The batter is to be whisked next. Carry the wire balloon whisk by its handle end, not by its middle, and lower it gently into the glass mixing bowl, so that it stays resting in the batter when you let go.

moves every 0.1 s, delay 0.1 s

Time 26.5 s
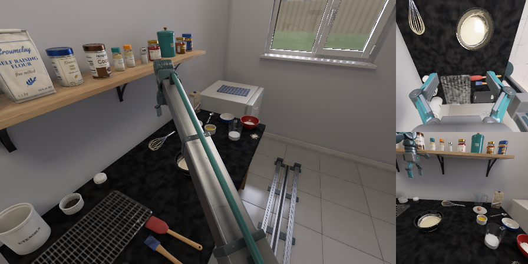C534 R466604430500600500587500451096e475556409

hold
B502500500
B508500500
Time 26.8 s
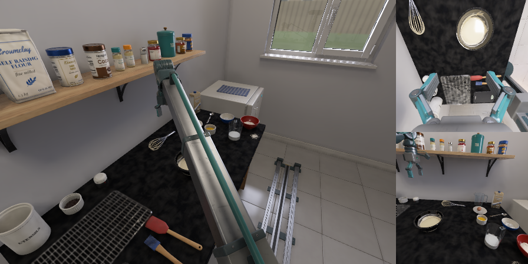C534 R466604431500600500587500451096e475556409

B517500501
B526501502
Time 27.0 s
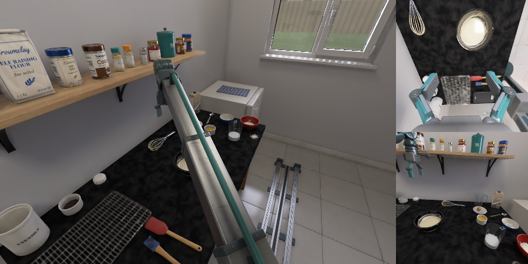C534 R466603431500600500587500451096e475556409

B534501502
B541500502
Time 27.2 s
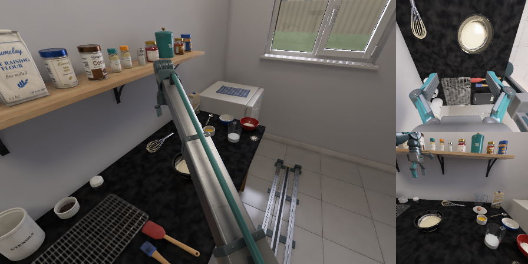C534 R466603431500600500587500451096e474556407

B548500503
B554501504
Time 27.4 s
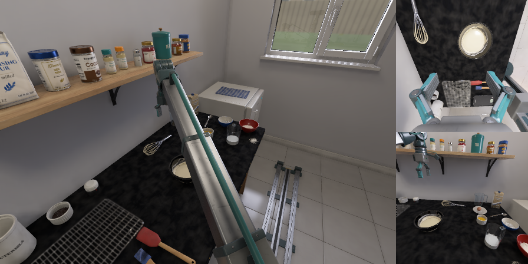C534 R466603431500600500587500451096e474556407

B559501504
B563500504
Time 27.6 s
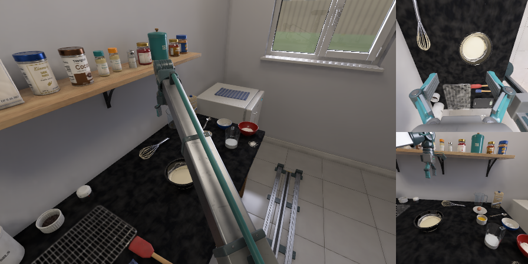C534 R466604430500600500587500451096e474556406

B566499504
B569500504
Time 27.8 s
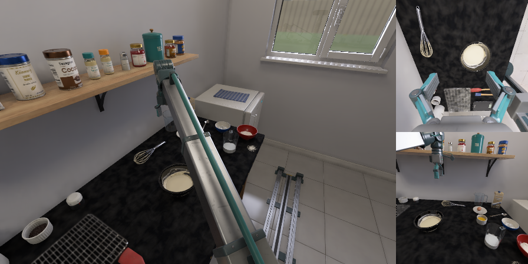C534 R466603431500600500587500451096e473556406

B570500504
B570499504
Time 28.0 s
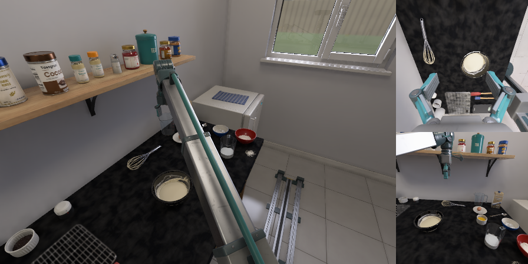C534 R466603430500600500587500451096e473556406

B570499504
B568499504
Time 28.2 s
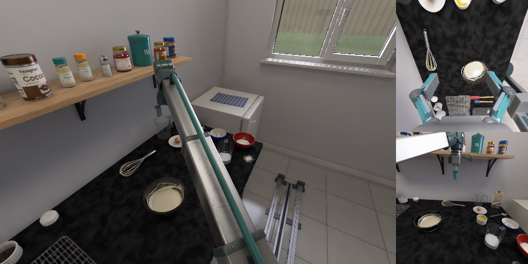C534 R466603431500600500587500451096e473556406

B565499504
B561499504
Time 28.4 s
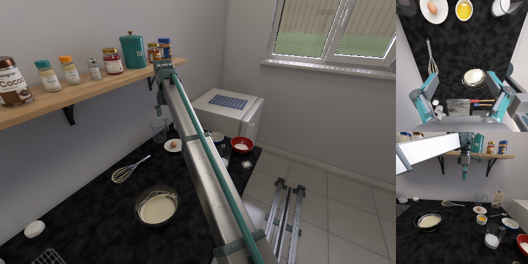C534 R466604430500600500587500451096e473556406

B557498503
B551498503
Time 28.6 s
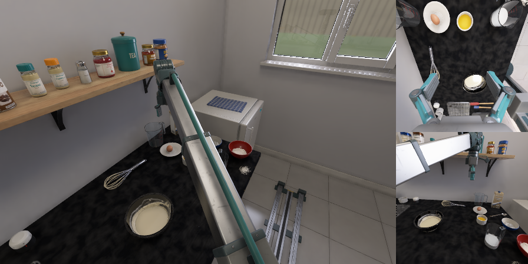C534 R466604430500600500587500451096e474556406

B544499503
B537499502
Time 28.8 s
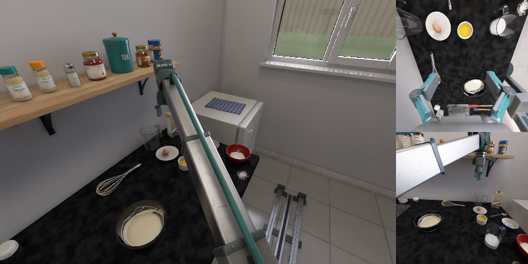C534 R466604430500600500587500451096e474556407

B530499502
B522499501
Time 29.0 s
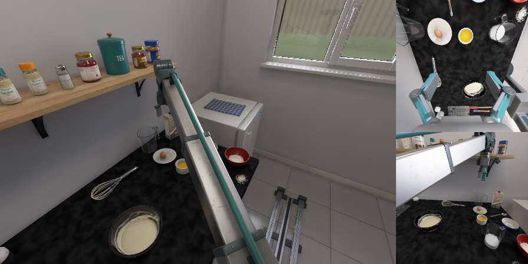C534 R466604430500600500587500451096e474556407

B514500501
hold
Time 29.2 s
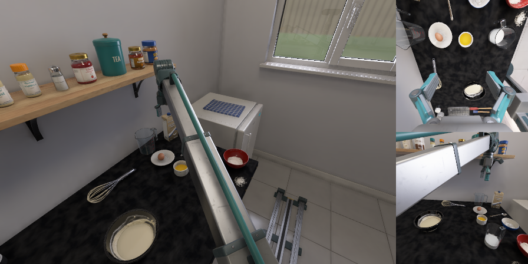C534 R466604430500600500587500451096e474556408

hold
hold
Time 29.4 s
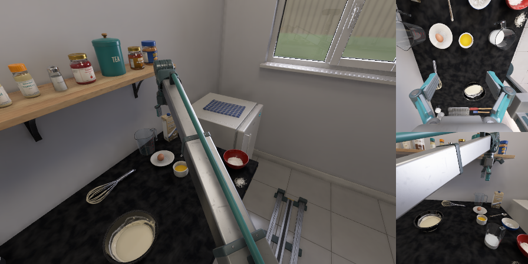C534 R466604430500600500587500451096e475556409

hold
hold
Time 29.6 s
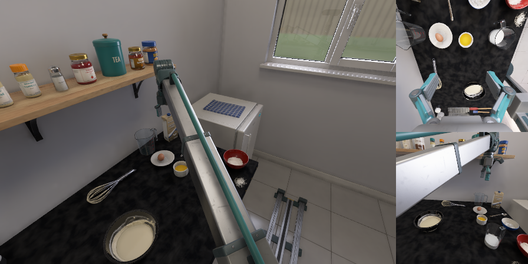C534 R466603430500600500587500451096e475556409

hold
hold
R497507500
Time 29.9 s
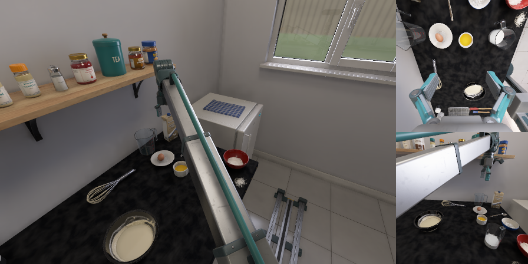C534 R466604430500600500587500451096e475556409

R494516500500500500497
R490530500499500500500
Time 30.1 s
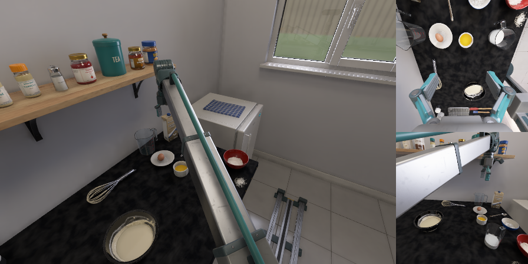C534 R466604430500600500587500451096e475556409

R485542500499501501500
R480554500498501501493
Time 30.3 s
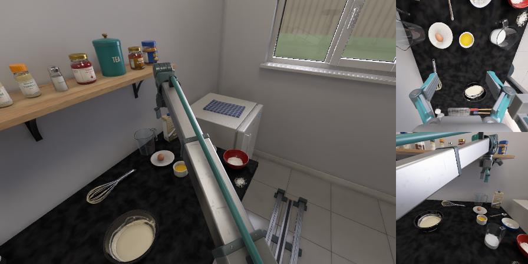C534 R465608430500600500587500451095e474559409

R475561500498501502491
R469565500497501502500
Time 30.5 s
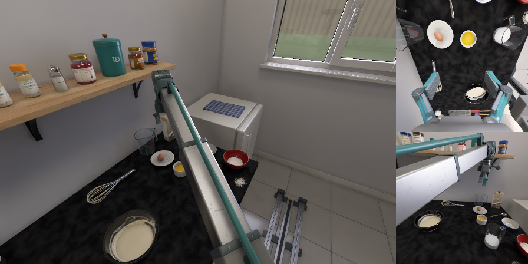C534 R462616430499600499587500451089e471566409

R465565500497501502494
R459563500497501502500
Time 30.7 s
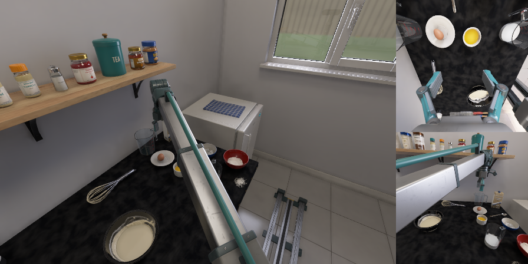C534 R457626430499600497587500450084e468576410

R454559499497502502493
R448553500497502502500
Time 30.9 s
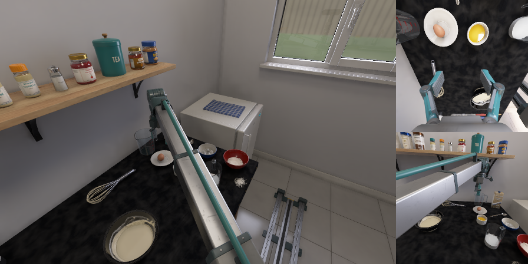C534 R451636430498600495586500450078e463585411

R442547500497502502495
R436539500497501502500
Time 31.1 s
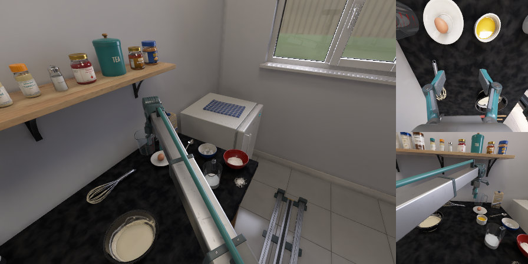C534 R443645430497600494586500449072e456593412

R432533500497501502496
R430529500497501502500
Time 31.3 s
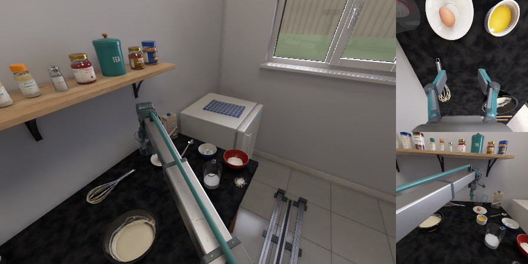C534 R433652430496600492585500448068e448599413

R432529499497502502500
R439531498
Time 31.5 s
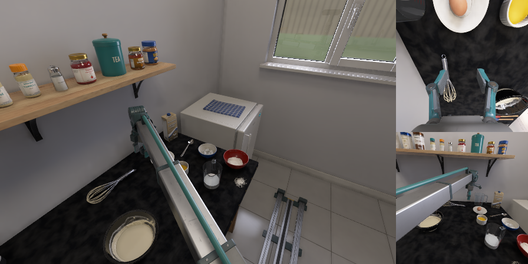C534 R422657430495599490585500448064e438604414

R450532498
R467531498499500501500
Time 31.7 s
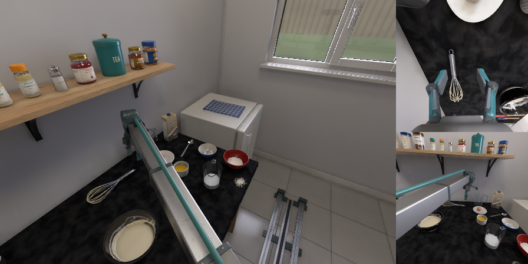C534 R411662430494599489585499447064e429608415

R481527497
R491517498500500501500
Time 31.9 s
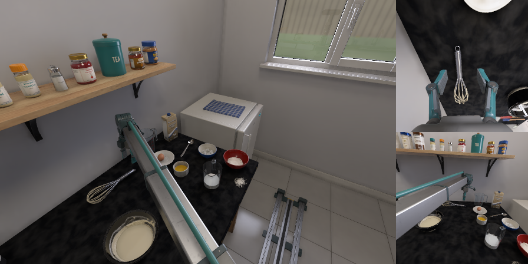C534 R405667430494599488584499447064e422613416

hold
hold
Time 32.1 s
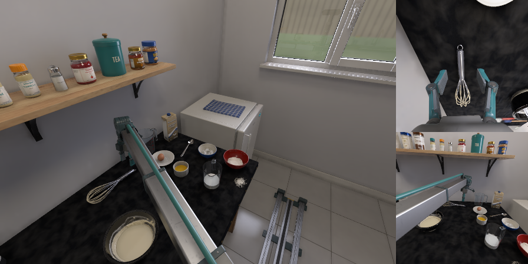C534 R403671429493599488585499447064e421616415

hold
hold
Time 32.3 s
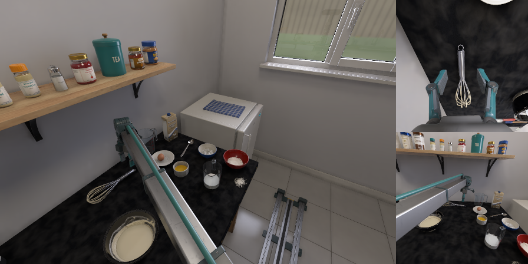C534 R402672429493599488585500447064e421617415

R500510499
R499520499500500500491
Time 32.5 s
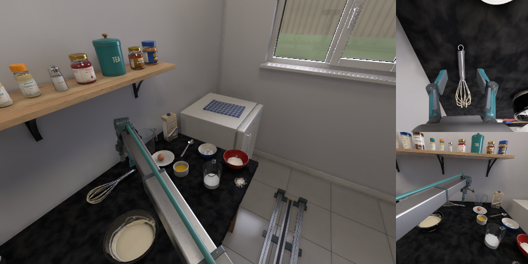C534 R402672429493599488584500447064e421617415

R497533498
R496539497500500500484
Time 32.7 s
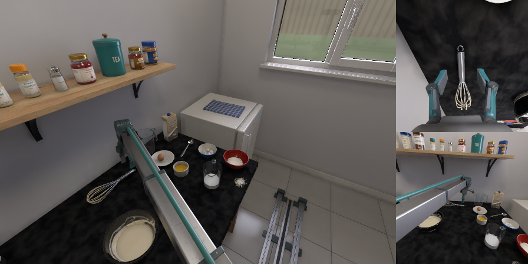C534 R402675429493599488584500447062e421619415

R497538497
R498534497500500500495
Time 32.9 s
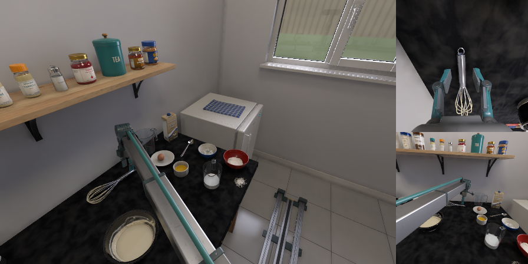C534 R401682428493599488585500447048e420624415

R498527497
R498522497
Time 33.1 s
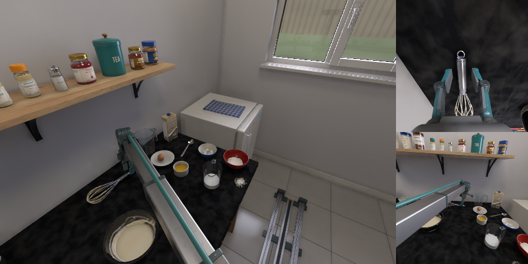C534 R401687428493599488584500446042e420630414

R498515498
R499508499
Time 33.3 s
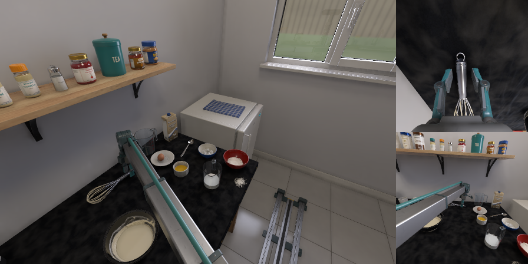C534 R401691427493599488585500447042e420633414

hold
R500501500500500500460
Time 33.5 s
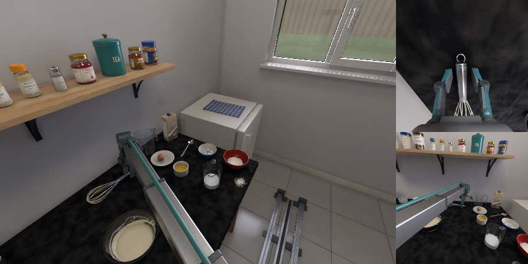C534 R401692427493599488584500447042e419635414

R500500500500500500460
R500500500500500500460
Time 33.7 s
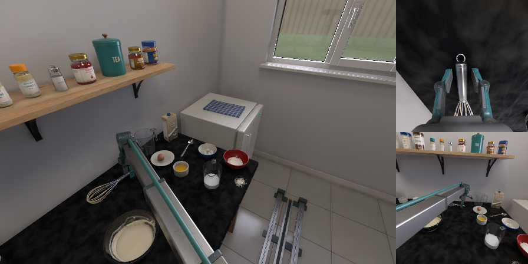C534 R401692427493599488584500447042e419635414

hold
R500500500500500500466
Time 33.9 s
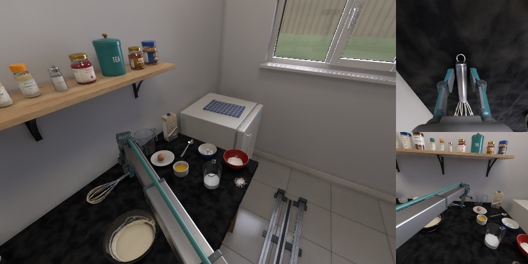C534 R401692427493599488584500447028e419635414

hold
hold
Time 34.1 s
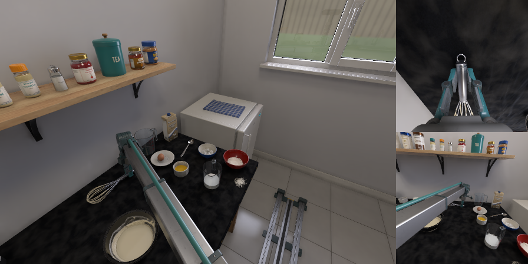C534 R401692427493599488585500447020e419635413

hold
hold
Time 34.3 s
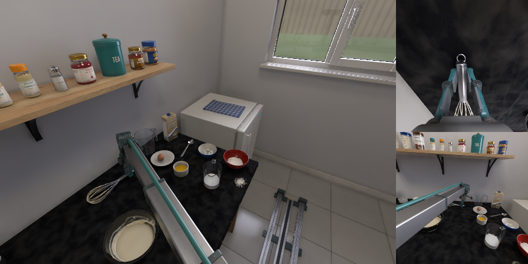C534 R401692427493599488585500447020e419635414

hold
R503494497
R506487494
R511475490501500500500
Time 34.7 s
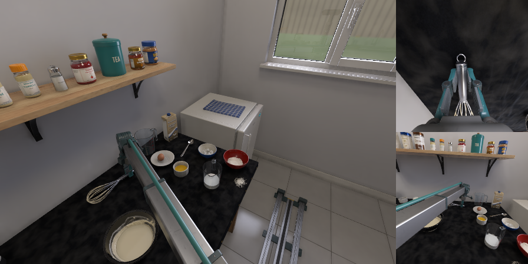C534 R401692427493599488585500447019e419635413

R515465486502500499500
R519454483504500498500
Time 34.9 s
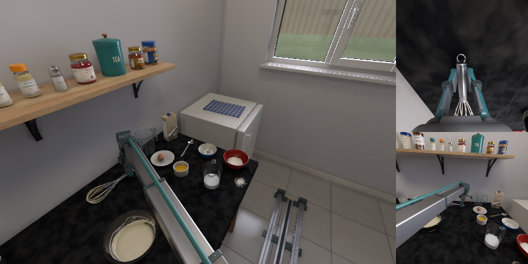C534 R402689426493599489585500447019e421632412

R522447479505500496500
R524442477506500495500
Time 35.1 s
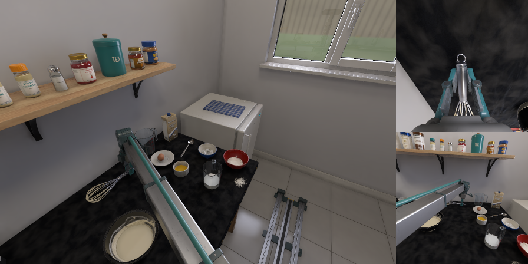C534 R405682423494599491585500447019e423626408

R526442474507500495500
R528443471508500495500
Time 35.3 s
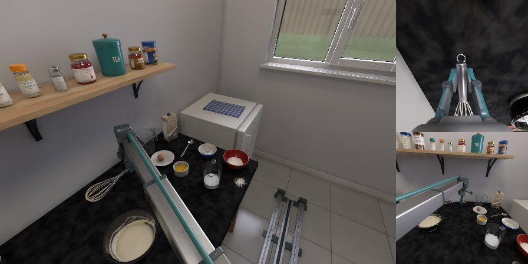C534 R409673420496600494585500447019e426618403

R531446468509500494500
R534450465509500494500
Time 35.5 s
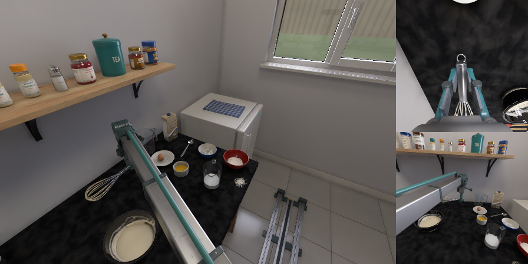C534 R413664415499600499585500447019e429609396

R537455462510500493500
R539461458510500493500
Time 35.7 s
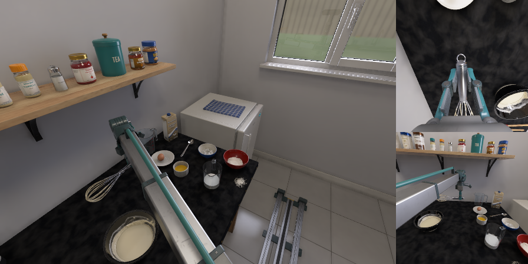C534 R418655410502600504585500447019e432602388

R541466455511500493500
R542471452511500493500
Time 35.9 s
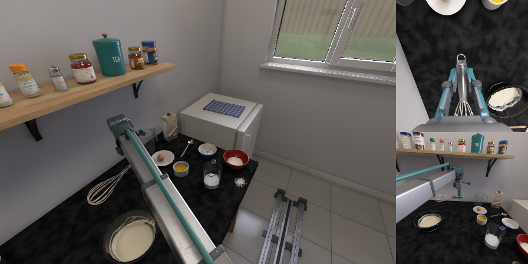C534 R425648404506599510585500447019e436596379

R543475450511500493500
R543478449511501493500
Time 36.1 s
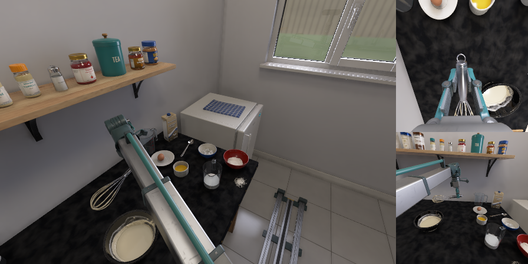C534 R431643396509598516585501447019e441593368

R544481449510501493500
R543486448510500493500
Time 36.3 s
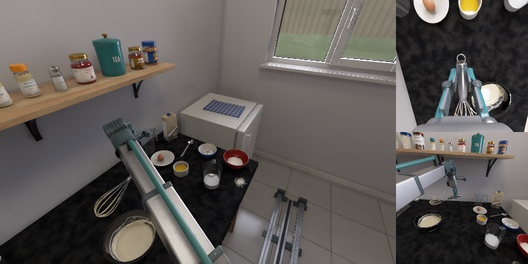C534 R438640388513597522585501447019e446591356

R542494449509500493500
R537508455508500494500
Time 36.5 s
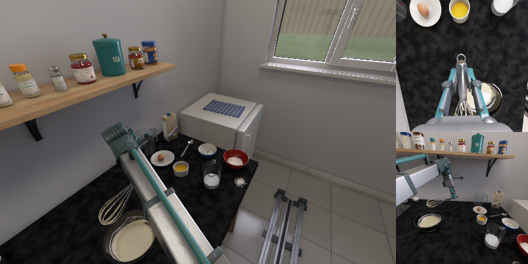C534 R446637380517595528584501446019e451589345

R530520464506500496500
R519528476504500497500
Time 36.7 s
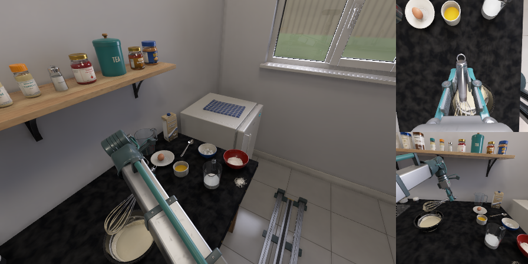C534 R452637372520592533585500447019e456591335

R512531486
R506532493
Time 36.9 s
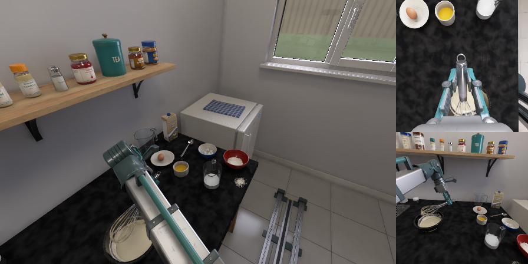C534 R456641367522591536585501447019e460596329

R503531498
R501528499
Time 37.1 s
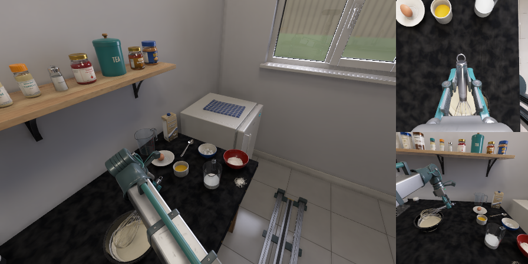C534 R457646366523590536585500447019e461600327

R500523500
R500516500
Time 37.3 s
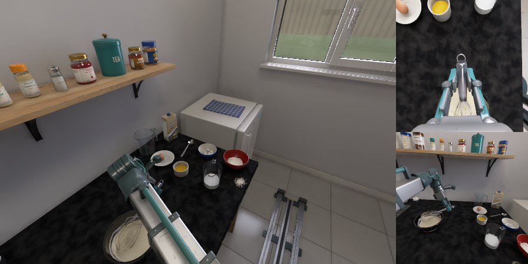C534 R458651365523590536585500447019e461605327

hold
hold
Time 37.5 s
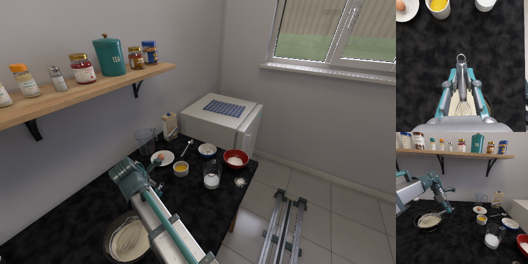C534 R458655365523590536585500447019e461607327

hold
hold
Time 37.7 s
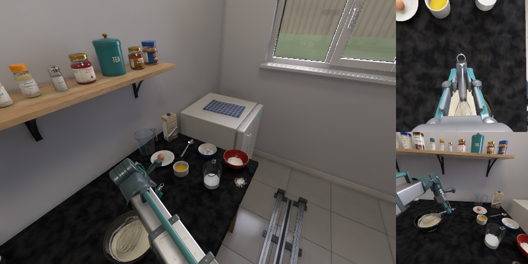C534 R458655366523590536585500447019e461608327

R500501499
R500503499
R500505499
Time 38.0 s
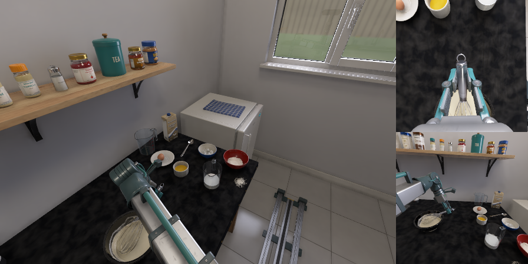C534 R458655365523590536585500447019e461608327

R500506500
R500507500
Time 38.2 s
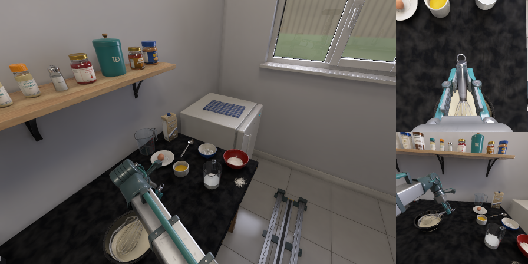C534 R458656365523590536585500447019e461609326

R500507500
R500508500
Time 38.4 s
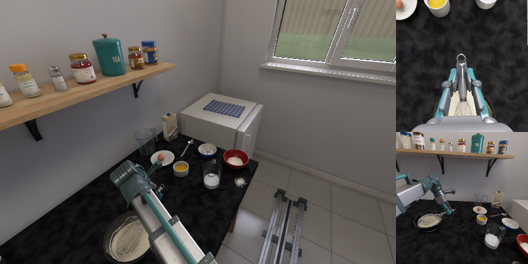C534 R458657365523590536585500447019e461610326

R500507499
R500507499
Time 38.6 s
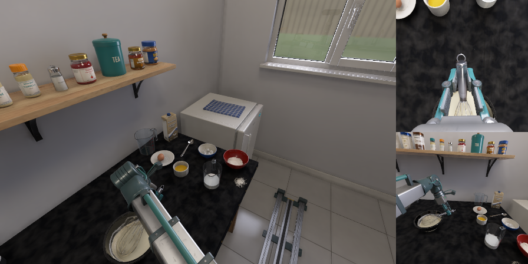C534 R458659365523590536585500447019e461611326

R500507500
R500507500
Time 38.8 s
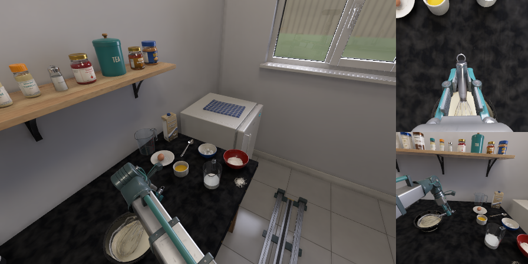C534 R458660365523590536585500447019e461612326

R500506500
R500504500
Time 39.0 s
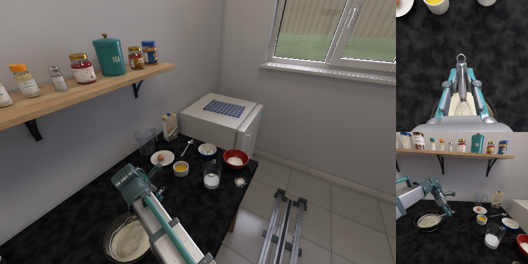C534 R458661365523590536585500447019e461613326

R500504500
R500503500
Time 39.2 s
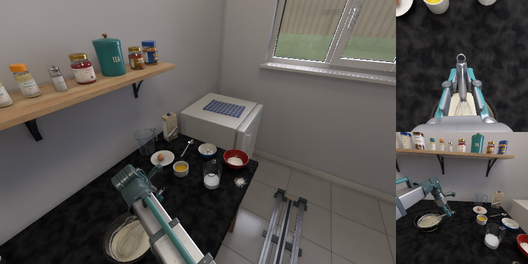C534 R458662365523590536585500447019e461613326

R500503500
R500502500
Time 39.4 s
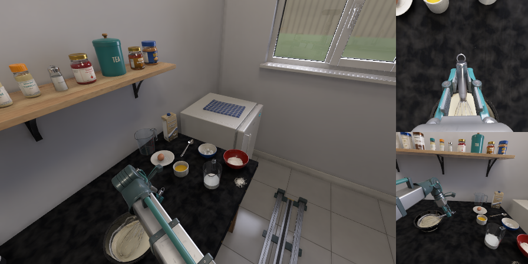C534 R458662365523590536585500447019e461614326

hold
hold
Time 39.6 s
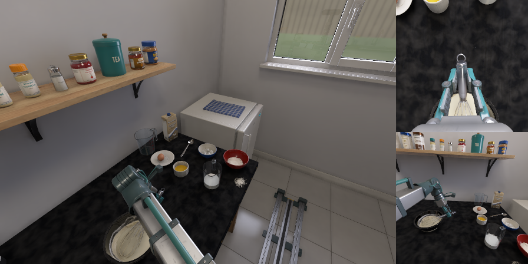C534 R458663365523590536585500447019e461614326

hold
hold
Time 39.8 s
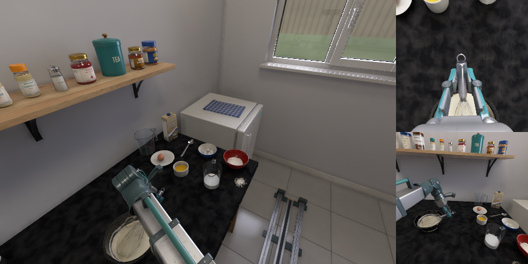C534 R458663365523591536585500447019e461614326

hold
hold
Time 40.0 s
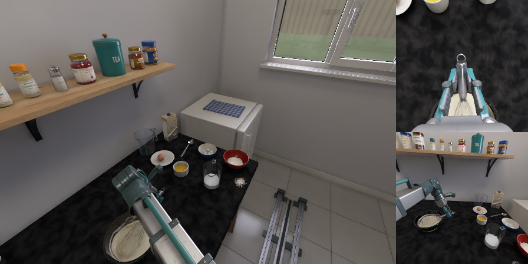C534 R458663365523591536585500447019e461614326

hold
hold
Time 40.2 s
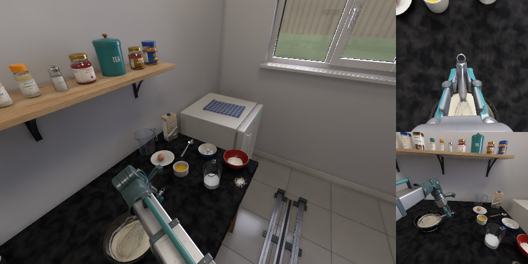C534 R458663365523591536585500447019e461614326

R500500500500500500526
hold
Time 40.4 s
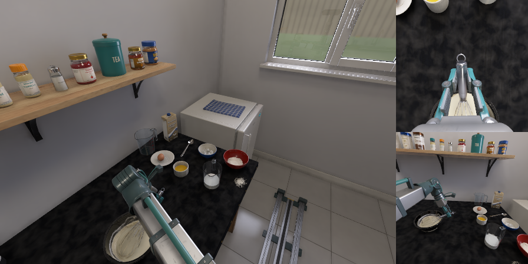C534 R458663365523591536585500447019e461614326

hold
hold
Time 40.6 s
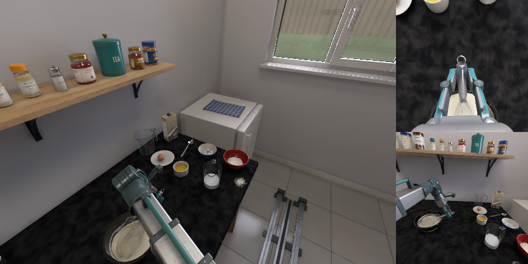C534 R458663365523591536585500447030e461614326

hold
hold
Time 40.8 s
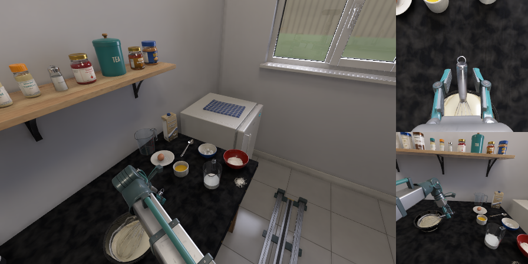C534 R458663365523591536585500447046e461614326

R499497498500500500509
R498491496
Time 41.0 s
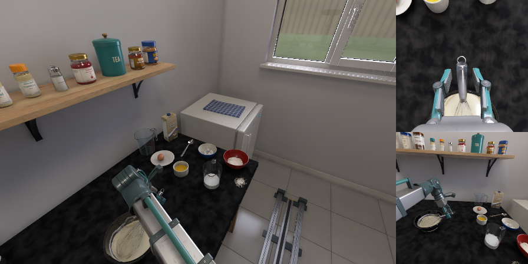C534 R458663365523591536585500447047e461614326

R496482493500500500510
R494471491
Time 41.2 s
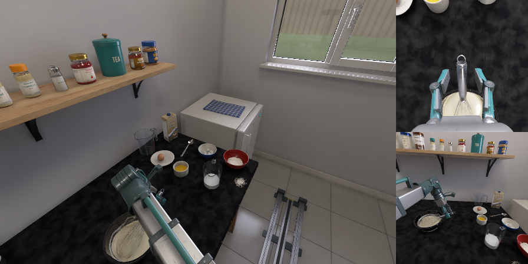C534 R457661365523591536585500447056e461614326

R493460490500500500510
R494449491
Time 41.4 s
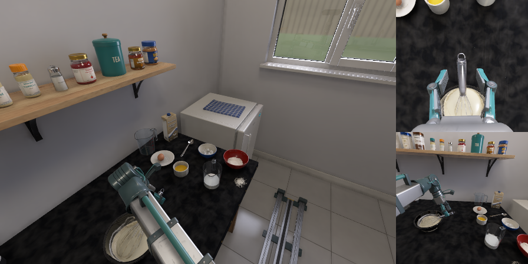C534 R456656363522591536585500447062e461610325

R496444494500500499509
R499446498
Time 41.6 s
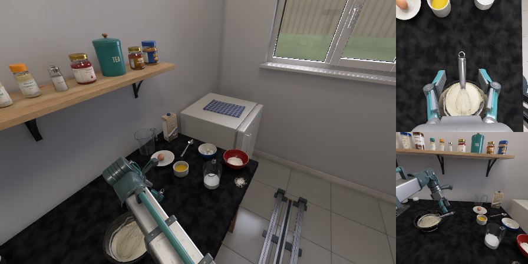C534 R455648362522591536585500447071e460604324

R500454500
R501464501
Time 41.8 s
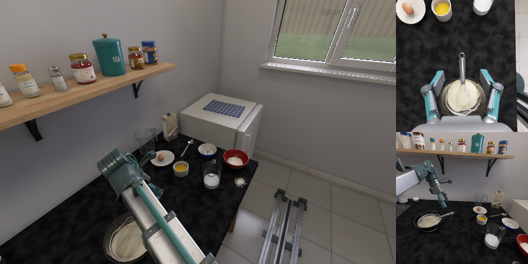C534 R455639361523590536585500447075e459596323

R501475501
R501486501
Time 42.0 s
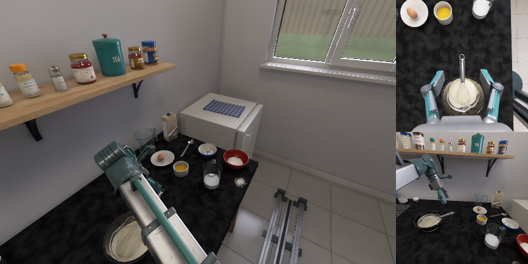C534 R455634361523590536585500447075e459590324

hold
hold
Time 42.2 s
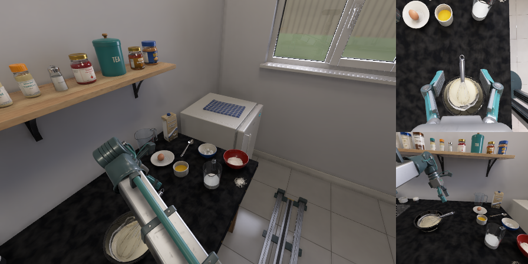C534 R455631361523590536585500447075e459588324

hold
hold
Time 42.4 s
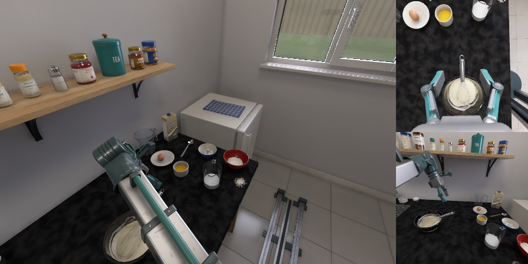C534 R455631361523590536585499447075e459587324

hold
hold
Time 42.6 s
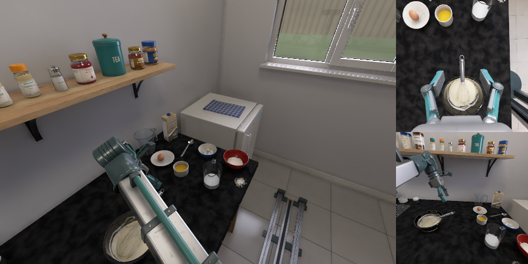C534 R455631361523590536585499447075e459587324

hold
hold
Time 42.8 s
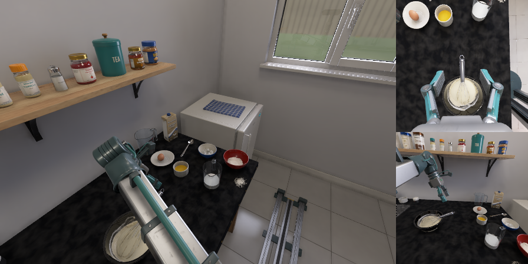C534 R455631361523590536585499447075e459587324

hold
hold
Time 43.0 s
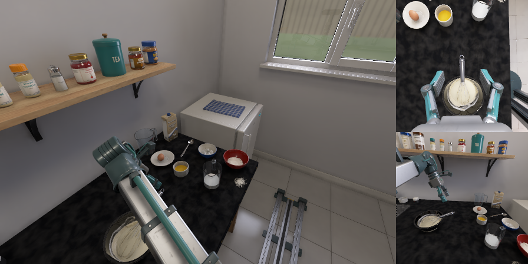C534 R455631361523590536585499447075e459587324

hold
hold
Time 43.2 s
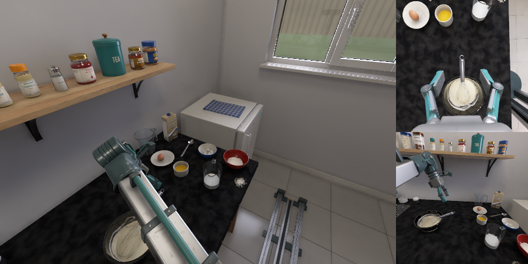C534 R455631361523590536585499447075e459587324

hold
hold
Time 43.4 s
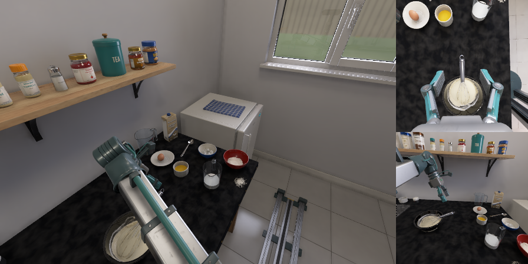C534 R455631361523590536585499447075e459587324

hold
hold
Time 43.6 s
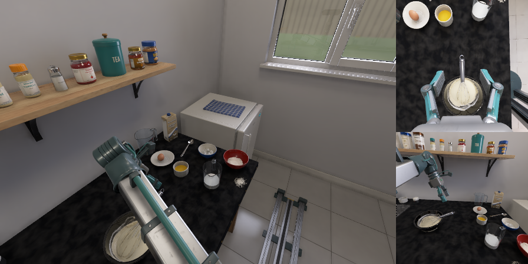C534 R455631361523590536585499447075e459587324

done
